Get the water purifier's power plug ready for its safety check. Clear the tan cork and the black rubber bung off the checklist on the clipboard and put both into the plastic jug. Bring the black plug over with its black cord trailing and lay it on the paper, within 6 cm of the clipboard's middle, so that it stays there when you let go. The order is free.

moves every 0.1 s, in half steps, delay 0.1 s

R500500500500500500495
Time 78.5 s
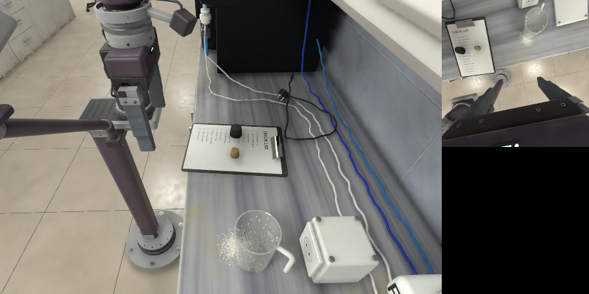C545 R468572338500600500502500400110e446506397

R508508510500502500500
R521522524499506498486
R535540544499510498500
R548556560498514496480
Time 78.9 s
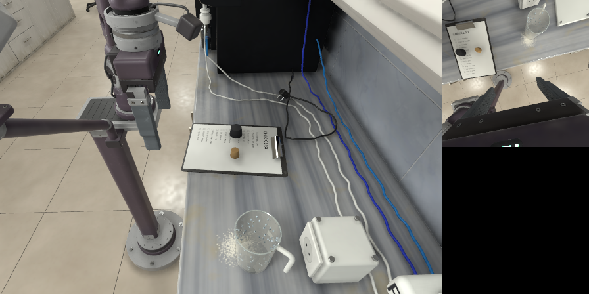C545 R472576343501600500498500400096e446506400

R557564570500518496500
R560568573500518496491
R560568573500518496500
R560566573500518496491
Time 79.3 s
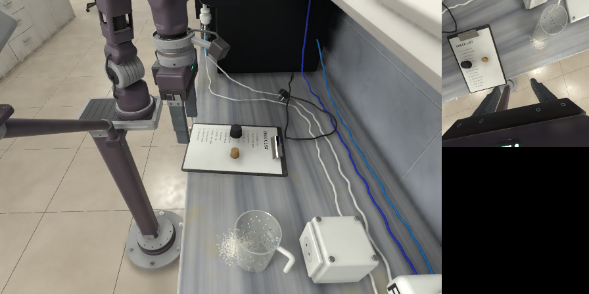C545 R484590357503600499486499401077e446505405

R560566573500518496500
R560566573500518496490
R560566573500518494500
R560566573500518494492
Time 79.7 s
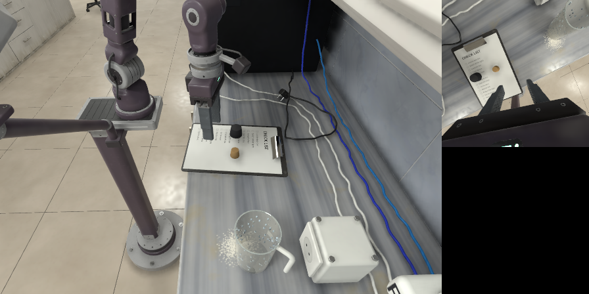C545 R496604372505600497472499404058e452506408

R558568567500516494500
R551570557500516496500
R539570542500512496500
R525566524
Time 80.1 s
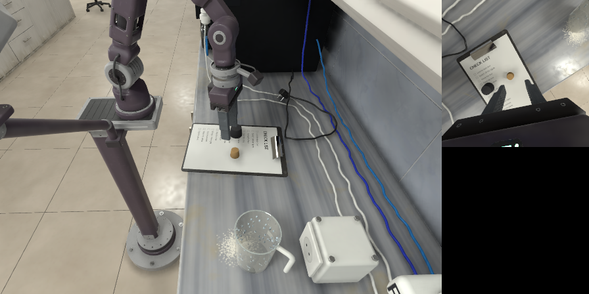C545 R506619384507600496462499407050e463509411

R515560509
R509548501
R504530498502500499500
R502514499
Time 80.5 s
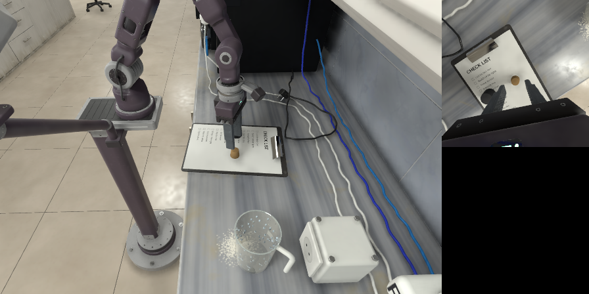C545 R508629385508600496462500408050e471514409

hold
hold
R500504500
R502520499
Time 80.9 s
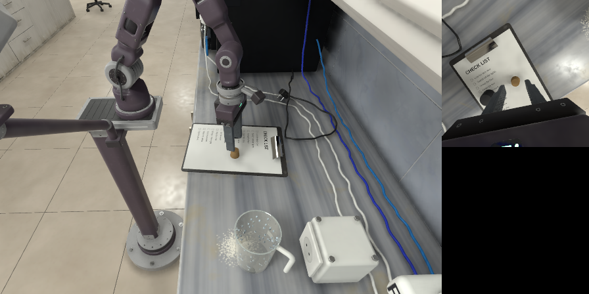C545 R509629385508600497462500408050e472514409

R504538498
R504546498
R504542498
R502526499
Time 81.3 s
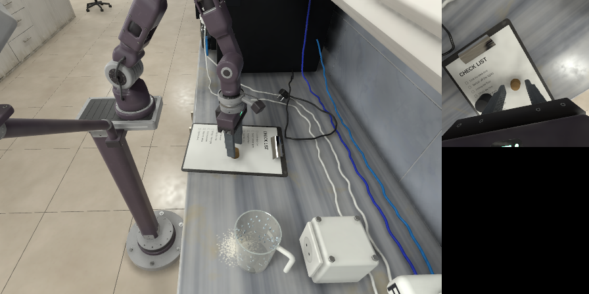C545 R509638385508600497462500408050e478518407

R500510500
hold
R500500500499500498460
R500500500500500500460
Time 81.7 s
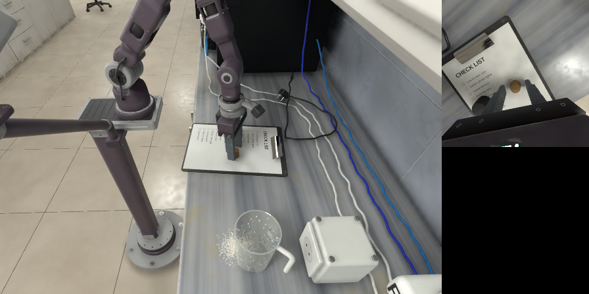C545 R509639385508600497462500408050e479519407

R500500500500500500460
hold
R500500500500500500460
hold
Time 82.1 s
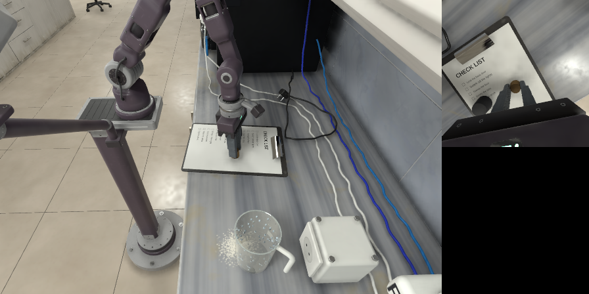C545 R509639385508600497462500408024e479519407

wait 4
R500476500
R499450498
R503422490
R502406478
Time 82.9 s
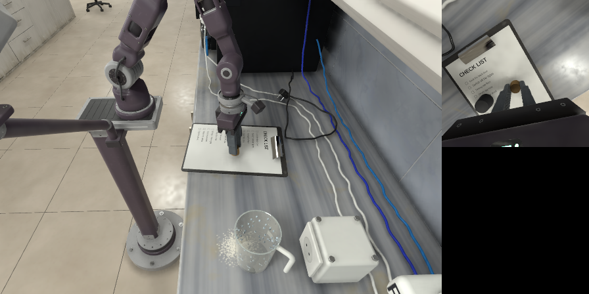C545 R509632385508600497462500408024e472515408

R503406454500508500500
R504418431500516500500
R507438411500520500500
R508452397498522501500
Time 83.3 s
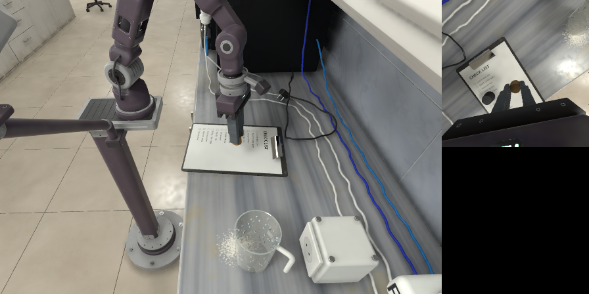C545 R510614374508600497456501410024e464511405

R507462391498522501500
R507466389498522501500
R507470389500522500500
R508472387500522500500
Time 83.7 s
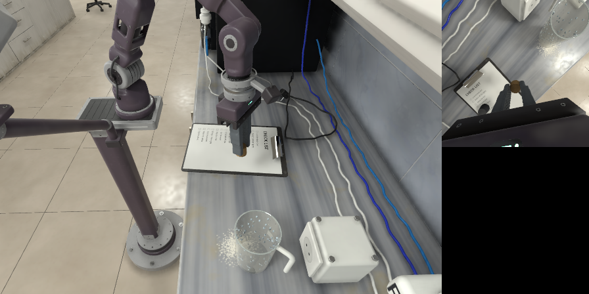C545 R512606352507600496442500418024e468515395

R508476387497522499500
R508482389497522499500
R508486387497522499500
R510492386497520499500
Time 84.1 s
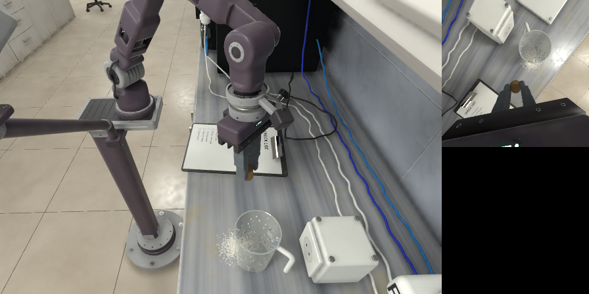C545 R513602330506600495430501428024e474525381

R508502393497520499500
R508512408497518499500
R506522441
R505530470
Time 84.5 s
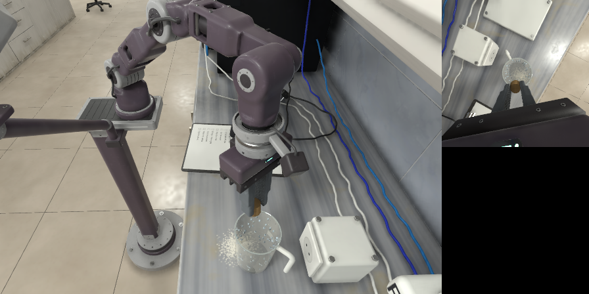C545 R514602310505600493422500438024e478542366

R503522492
R501510497500502500500
hold
hold
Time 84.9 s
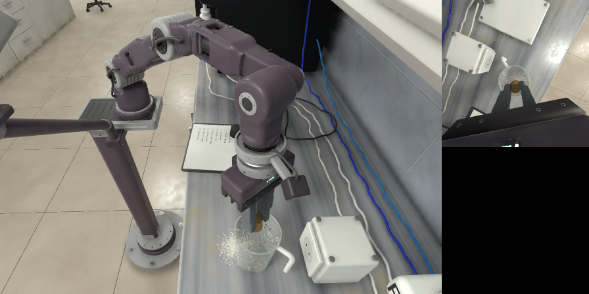C545 R515606308505600493421500439024e479543366

hold
R503520501
R504540500500498500500
R506558498
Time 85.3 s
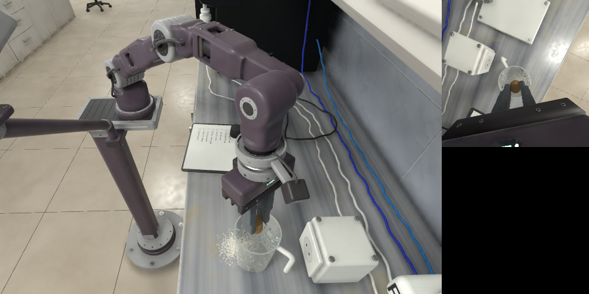C545 R515610308505600493421500438024e479544366

R505564496
R505570496
R505570496
R505570496
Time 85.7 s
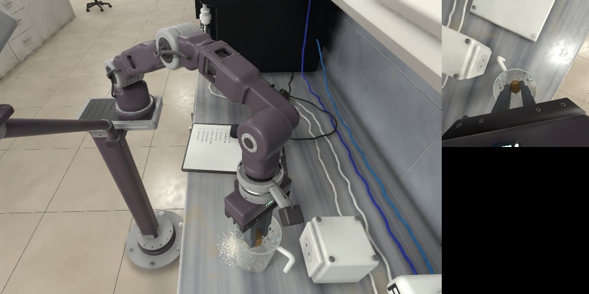C545 R516624307505600493421500438024e481548364

R504568494
R502558495
R501544497500500500510
R502524499500500500506
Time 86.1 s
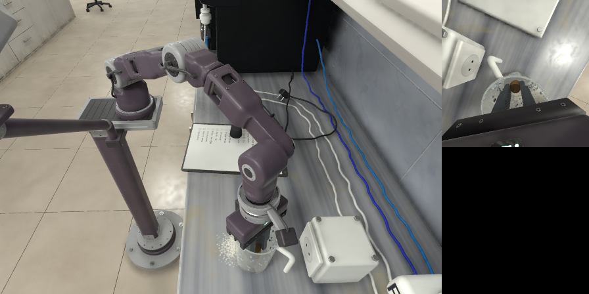C545 R517636306505600493421500438024e483553363

R502510499
hold
hold
hold
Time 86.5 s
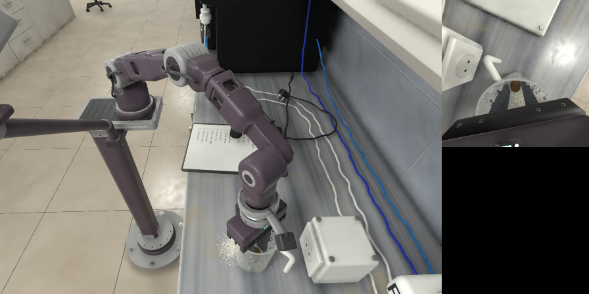C545 R517637306505600493421500438030e483554362

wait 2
R498476501
R497448503
R496418506
R495400509
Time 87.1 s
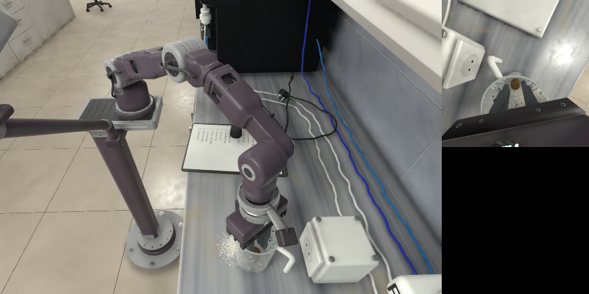C545 R516630306505600493421500438030e482549364

R495388509
R492390512500500500503
R490402534500494500500
R491422562501488502506
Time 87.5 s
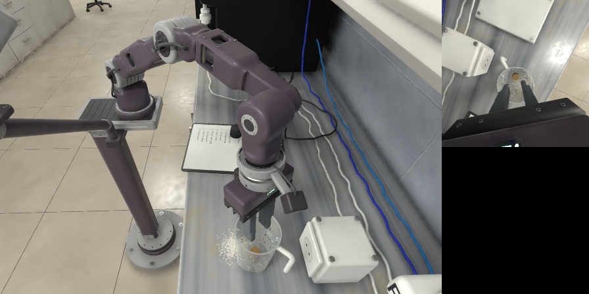C545 R515608309506600493422500438030e478540368

R493460589501480502500
R494494606502476499503
R493514615502474499500
R492518618500474500504
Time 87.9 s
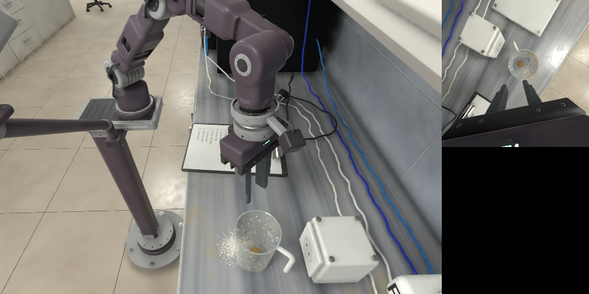C545 R514602327507600493431500427039e473523384

R493518615501474502500
R493518615503474501503
R493518615503474501500
R493518615502474499503
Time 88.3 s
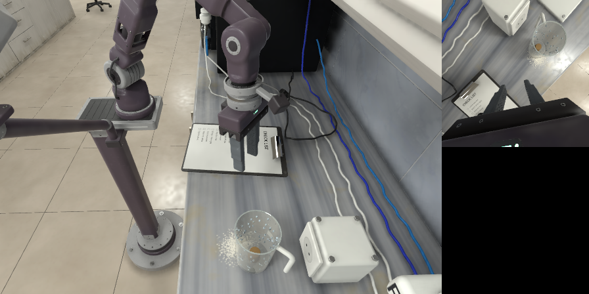C545 R512605351508599494446500416046e467514398

R493518615502474499500
R494518613501474502504
R495518614501474502500
R493518615503474501503
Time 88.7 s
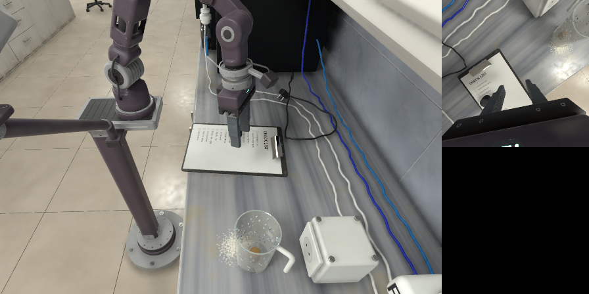C545 R511609374509599495463499407053e461509409

R492518613502474499500
R494520613502474499504
R496526607503474501500
R498534596503474501500
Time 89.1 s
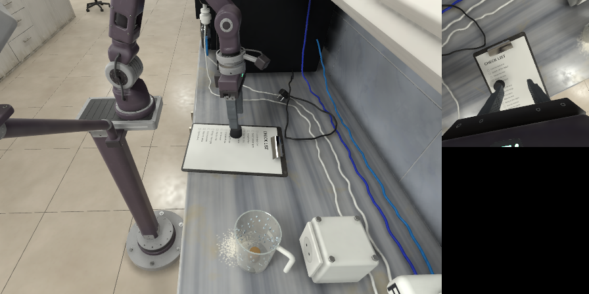C545 R510613397510599497480499402060e458507416

R499546567502484499500
R503554540502494499500
R505552517
R505540507
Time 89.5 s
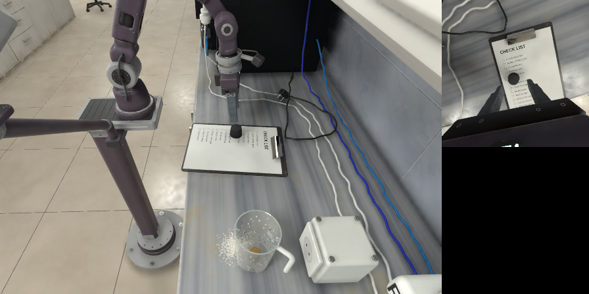C545 R510623410511599498490499401060e464510420

R504524500
hold
hold
R500500500
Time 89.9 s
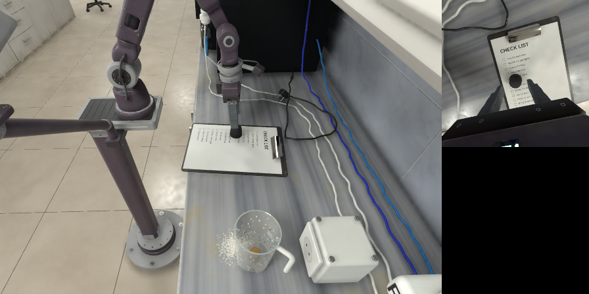C545 R510627410511599499490500401060e467511420

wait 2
R502512499
R502526499
R504536498
R504538498
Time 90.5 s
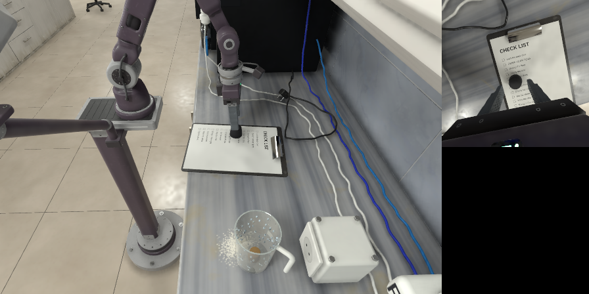C545 R511631410511599499490500401060e471513420

R504534498
R504526498
R502516499
hold
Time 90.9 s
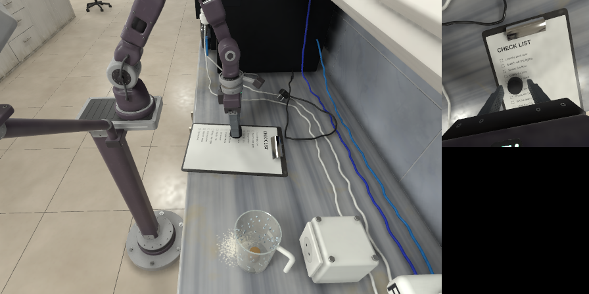C545 R512637410510599499490500401060e476516421

hold
R500498500500500500460
R500500500500500500460
R500500500500500500460
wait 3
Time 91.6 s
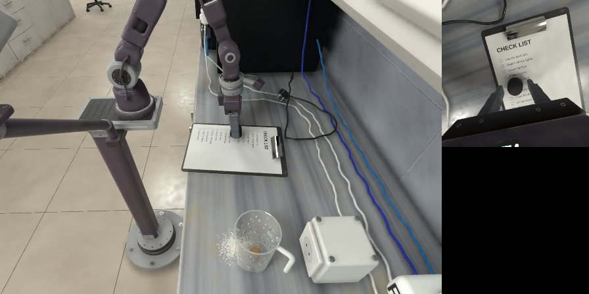C545 R511637410511599499490500401060e476516421

R500500500500500500460
R500500500500500500463
hold
hold
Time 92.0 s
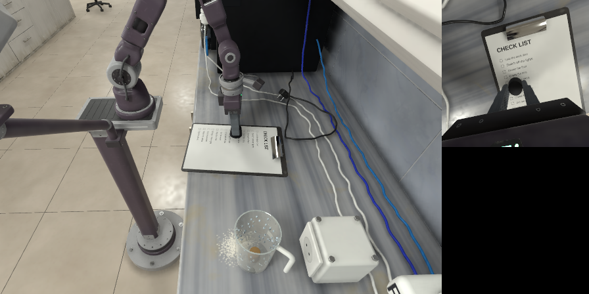C545 R511637410511599499490500401033e476516421

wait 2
R500476500
R499450498
R503422490
R502408478
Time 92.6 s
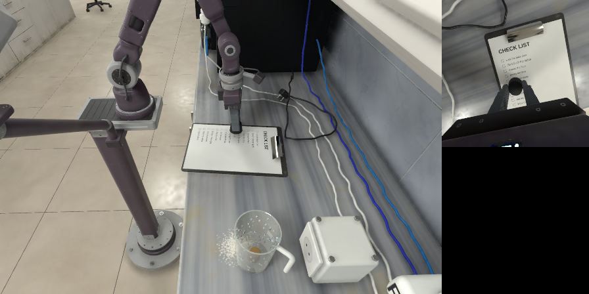C545 R512629409511599499490500401033e469512420

R504410451500510500500
R504426425498520501500
R504448403499526503500
R504464393498526501500
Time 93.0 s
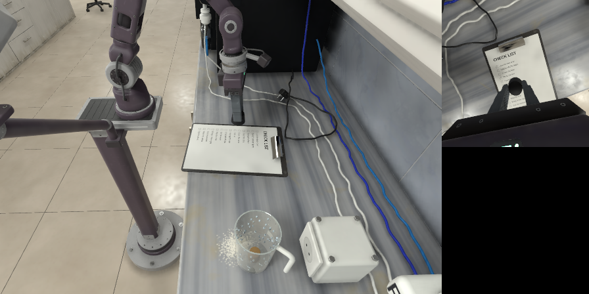C545 R512613395510599498479500402033e460508414

R504472388500526500500
R506474387500526500500
R506474387498526501500
R504476388497526499500
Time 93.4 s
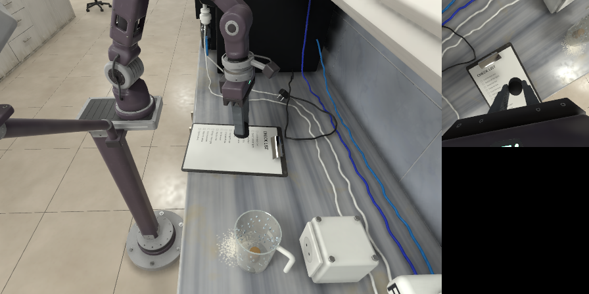C545 R513607373509600497462501408033e463510406

R504476388497526499500
R504476388497526499500
R504478388498526501500
R504480388498526501500
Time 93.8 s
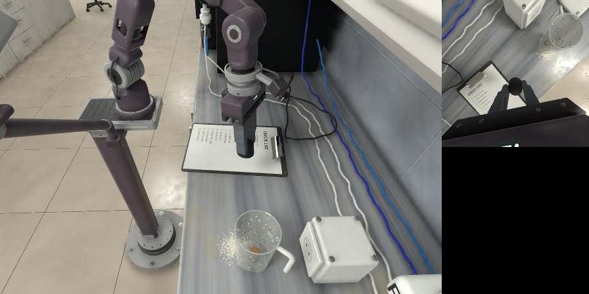C545 R514602350508600495445500416033e468515396

R504484388497526499500
R505488386497524499500
R505490386497524499500
R506494387497526499500
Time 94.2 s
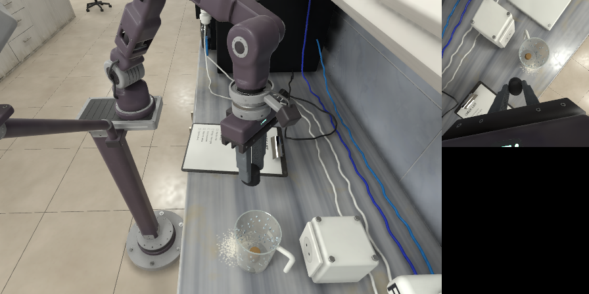C545 R515599327507600493431500427033e474525382

R506502394497524499500
R506512409499520498500
R504524442499512498500
R504530472
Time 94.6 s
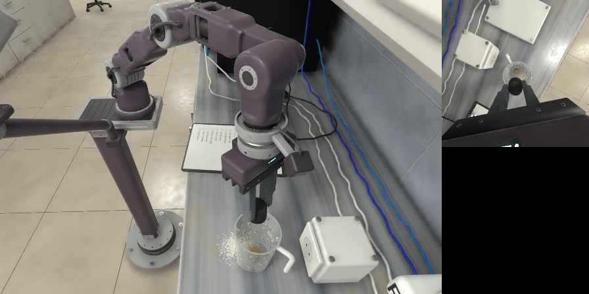C545 R515601309506600493422500438033e478541367

R503520492
R503508497
hold
hold
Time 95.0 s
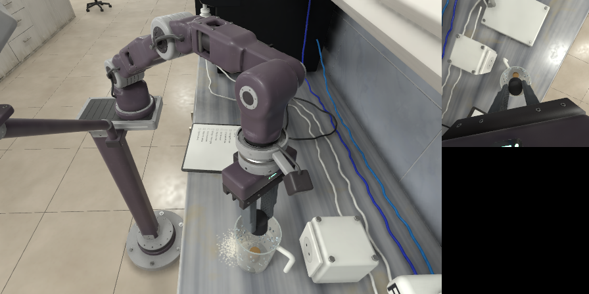C545 R516604308507599492422500438033e479543366

hold
R500520500
R502542499500502500500
R503562497
R505570496
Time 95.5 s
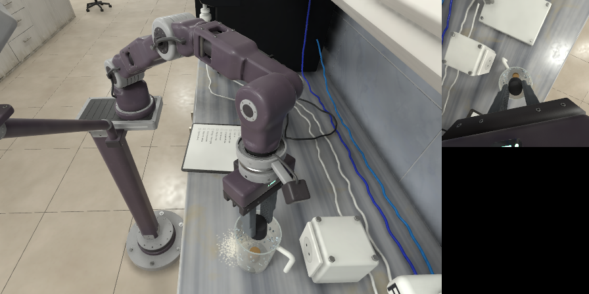C545 R516612307506599492421500438033e480543366

R506574493
R506572493
R504562494
R502548495498500501510
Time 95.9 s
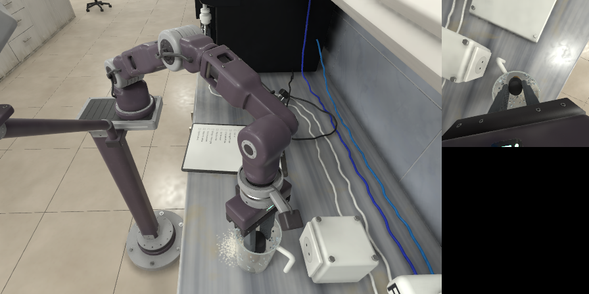C545 R517626306506599492421500438033e482549364

R501526497498500501505
R500508500
R500500500
hold
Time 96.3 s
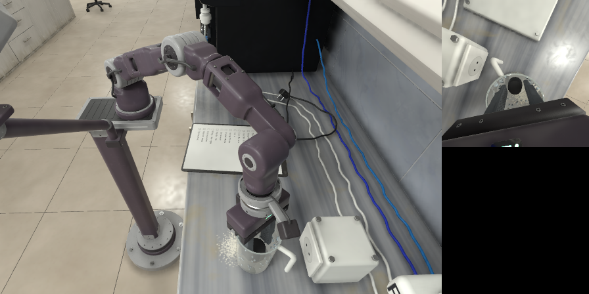C545 R517630306506599491421499438043e482550364

hold
hold
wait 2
R499476503
R497450503
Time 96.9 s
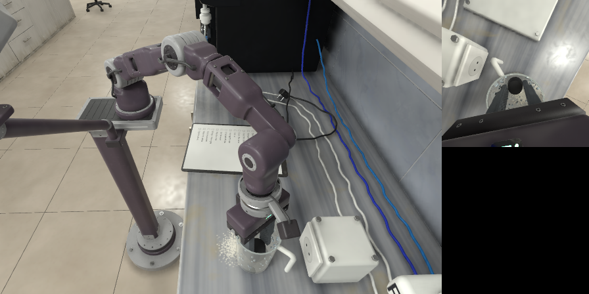C545 R517628306506599491421499438038e482549364

R496420506
R493404509
R495394519
R499400535502498499503
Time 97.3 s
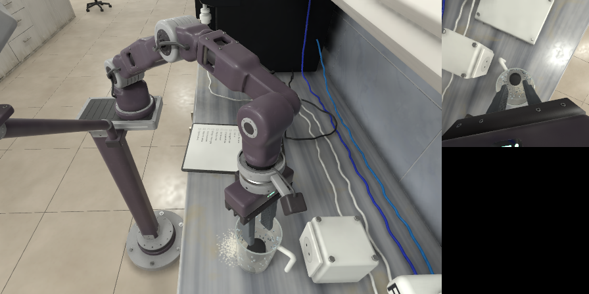C545 R516610308506599491421499439038e479542367

R511430563502494499500
R519464589500490500504
R526492606500490500500
R528504610501490497506
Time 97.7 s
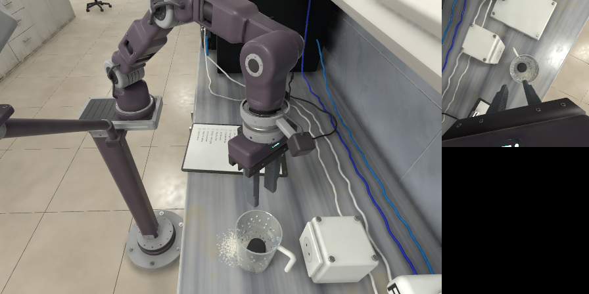C545 R519600324507599491425500434042e478529380

R528510610501490497500
R528510612501490497500
R528510610502490499500
R528510610502490499503
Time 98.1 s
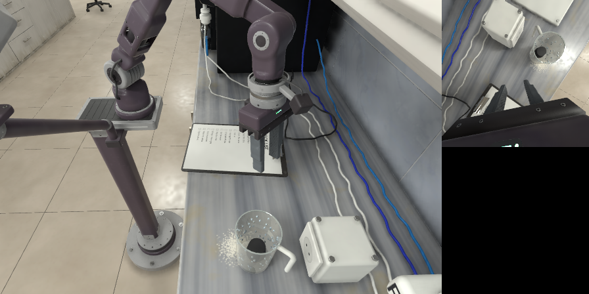C545 R525602347510599491429501429044e476520395

R528510610500490500500
R528510610499488498500
R528510610501488497500
R527510608501490497503
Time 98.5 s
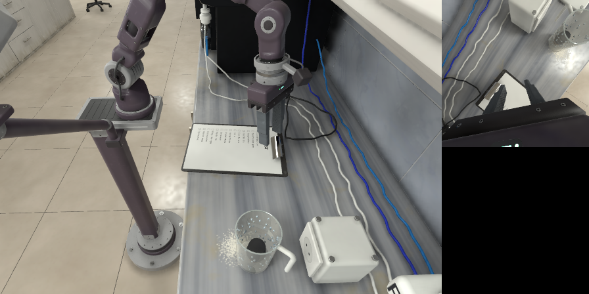C545 R531604369512599491435501424047e474516407

R528510610502490499500
R528510612502490499500
R528510610501490497500
R528512610501490497503
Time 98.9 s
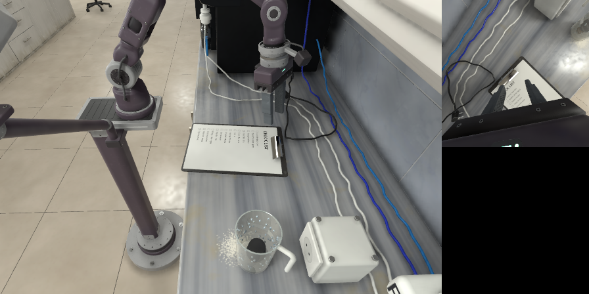C545 R537606392513599492440501420050e475515418

R528510610501490497500
R529510609501490497500
R529510609501490497500
R528512610499488498504
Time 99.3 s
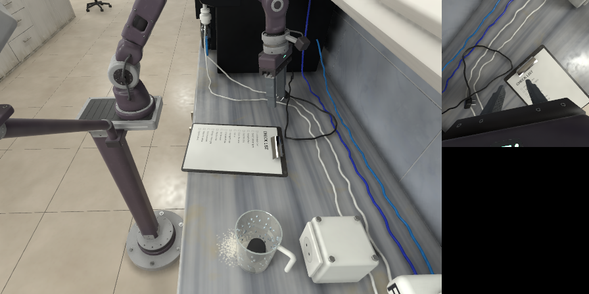C545 R543608414515599492446502416053e476517428

R528510612499488498500
R528510610501490497500
R527510608501490497500
R529510607501490497503
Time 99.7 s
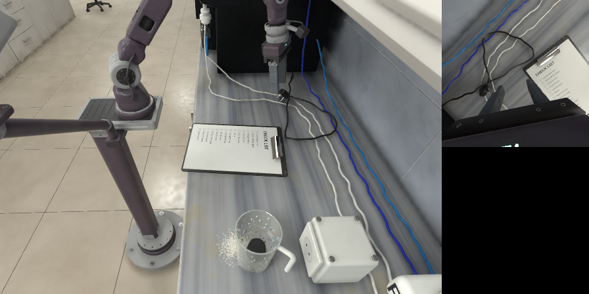C545 R548611437517598493453502412057e479521438

R529510609501490497500
R529514607501490497500
R527524597501490497500
R526534580501490497500
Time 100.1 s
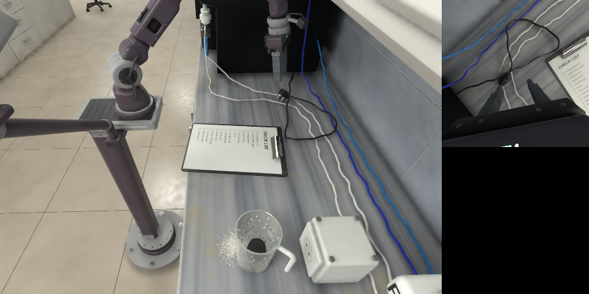C545 R554614458518598494459502409060e484530449

R525546555
R520554528
R514550507
R509540501
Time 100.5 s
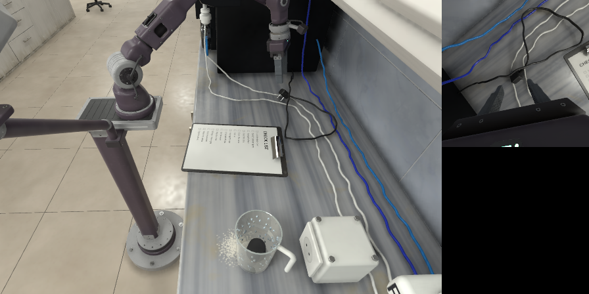C545 R558624466519598494461502408060e488538454

R505522496
R503510497
hold
hold
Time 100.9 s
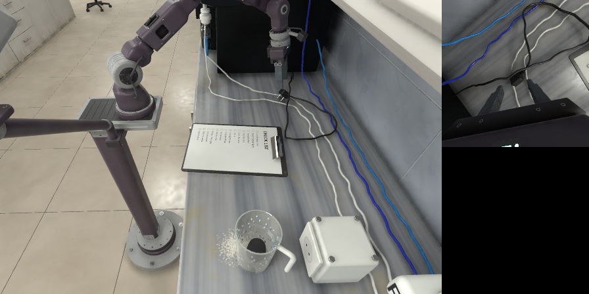C545 R558627466519598495461503408060e489539454

hold
R504516494500498500500
R508534488501496502500
R508546488
R508548494e519524494
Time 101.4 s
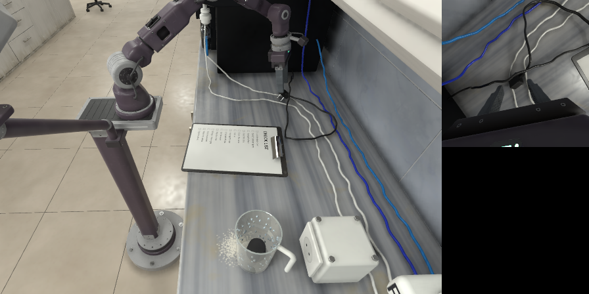C545 R560632464518598495463503407060e492542453

R508544499
R508538499
R504522498
R502508499
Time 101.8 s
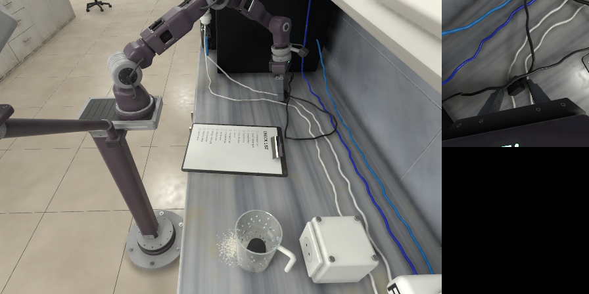C545 R561640464518598495463502407060e495547453

hold
R500500500500500500460
R500500500500500500460
R500500500500500500460
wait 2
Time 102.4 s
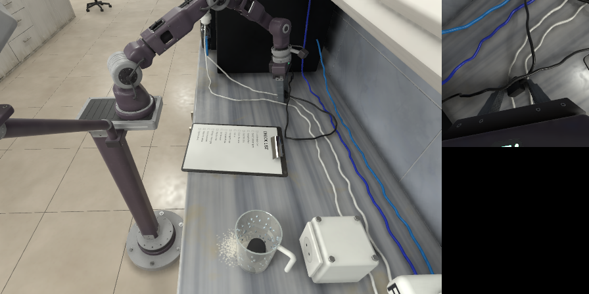C545 R561640464518598495463503407046e495546453

R500500500500500500490
R500500500500500500490
R500500500500500500490
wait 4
R496478495
R492450490
R489420483
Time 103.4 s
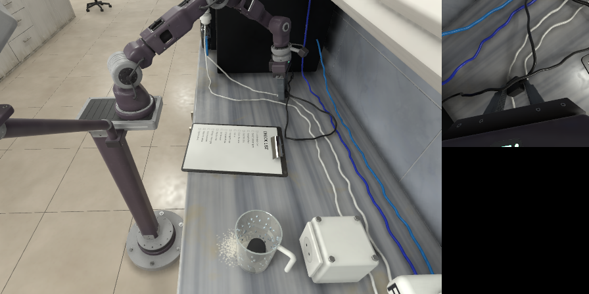C545 R560636463519598496463503407045e493543452

R485400478
R481390475
R479392470
R473402459499498503500
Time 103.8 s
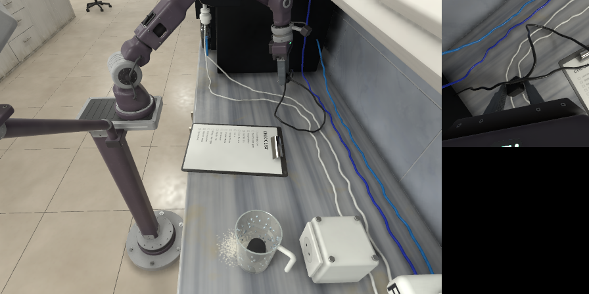C545 R557614458519598496463503407045e486531446

R464416448498492501500
R456442440498480501500
R452464435498468501500
R449484428499462503500
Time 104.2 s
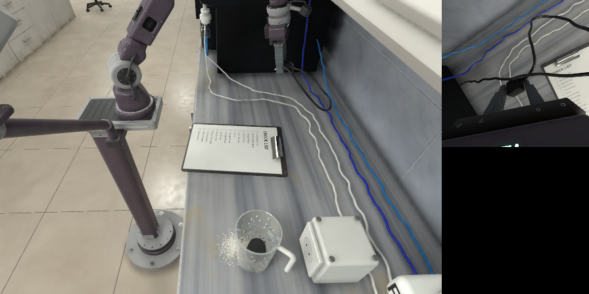C545 R548601446519598498476503403045e476519437

R445496423499462503500
R441502420498462501500
R439502419498462501500
R440502417498462501500
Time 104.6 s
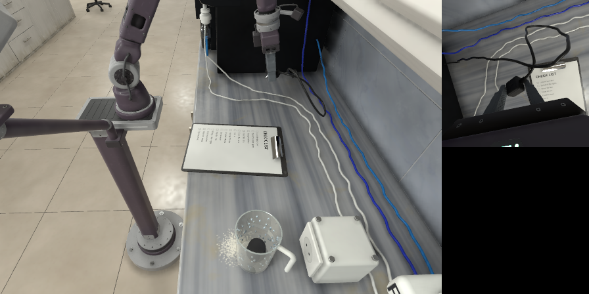C545 R537601430519598503503503400045e467511425

R440504417499462503500
R441506420499462503500
R442510422499462503500
R446518427498462501500
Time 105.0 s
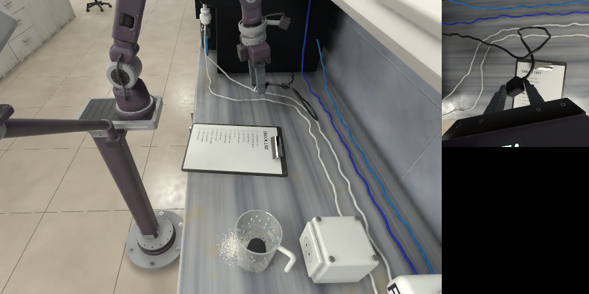C545 R525602414517598509530503405045e459507416

R451528434498462501500
R457538442498462501500
R462550449498460501500
R467560457498460501500
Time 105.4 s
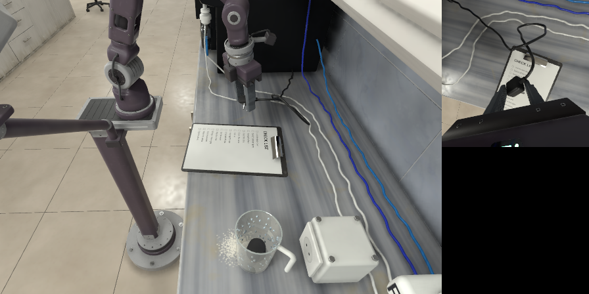C545 R515610402514598513555503417045e459508409

R472572464498462501500
R477582470498462501500
R482588477500464500500
R487580484500472500500
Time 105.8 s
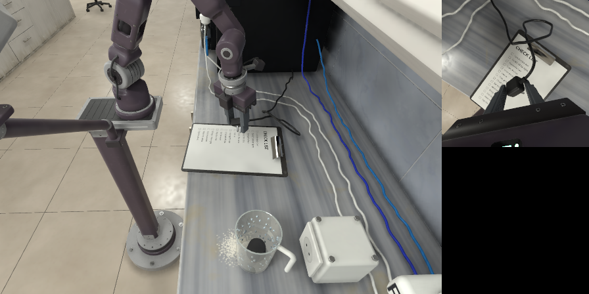C545 R511627395510598516576503435045e468513400

R492566490499482498500
R496548495
R499536498
R500518500498500501500
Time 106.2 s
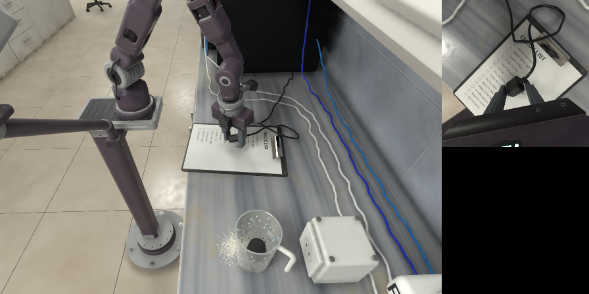C545 R510638394509598517581503441045e474519395

R500506500
hold
hold
R500500500500500500530
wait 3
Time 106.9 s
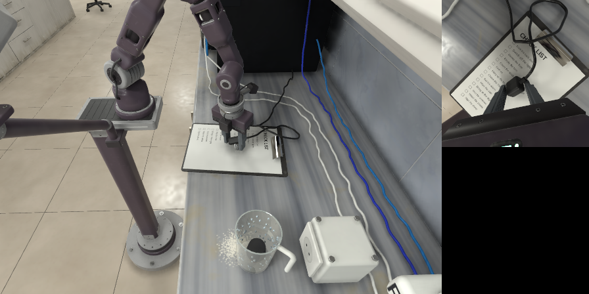C545 R510639394509598516581502441045e475519395

hold
hold
R500496500
R497480497
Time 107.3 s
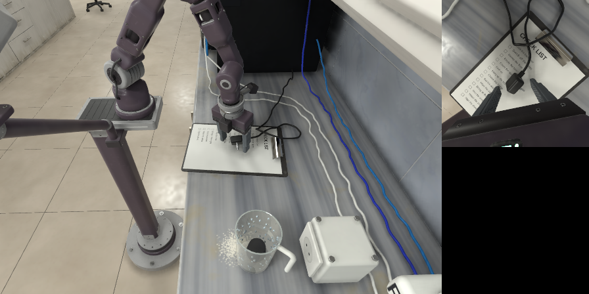C545 R510639394509598516581502441075e475519395

R495458493500500500506
R492432490
R489412489500500500526
R486402493
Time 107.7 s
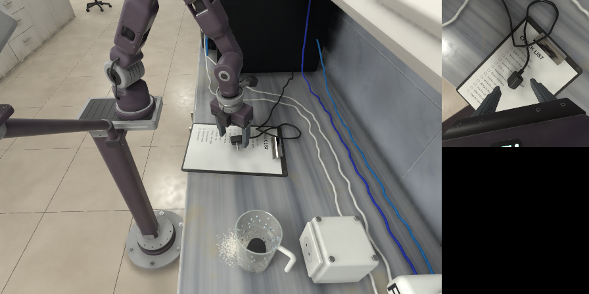C545 R508629393509598516581502441075e465513398

R482406499503500501535
R486426502
R489448500
R494474500
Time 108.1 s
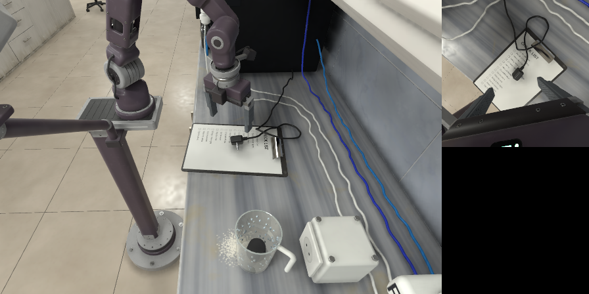C545 R505611392509598517581502441110e455507403

hold
hold
hold
hold
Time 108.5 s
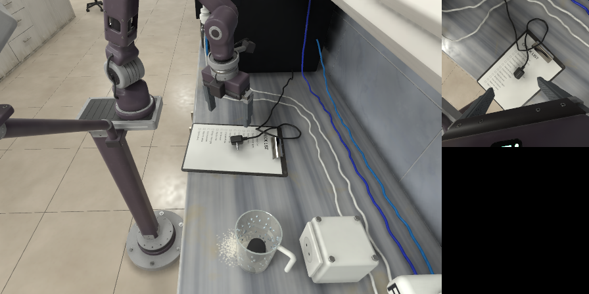C545 R505609392509598517581503441110e454507404

hold
hold
hold
hold
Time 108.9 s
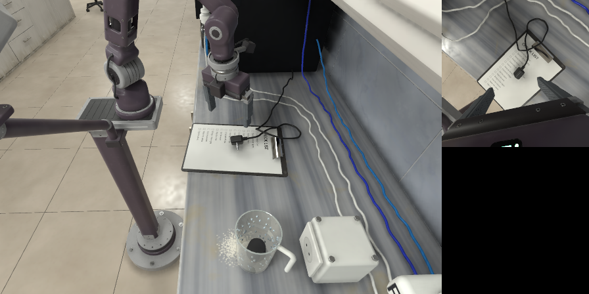C545 R505609392509598517581503441110e454507403

hold
hold
hold
hold
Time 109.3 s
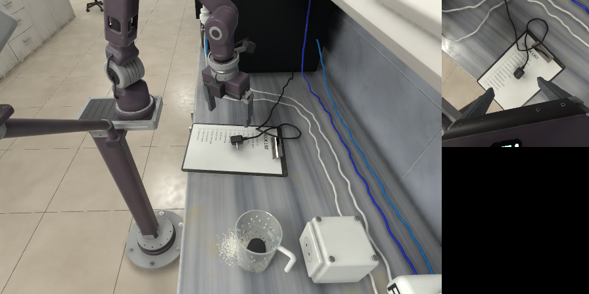C545 R505609392509598517581503441110e454507403

done
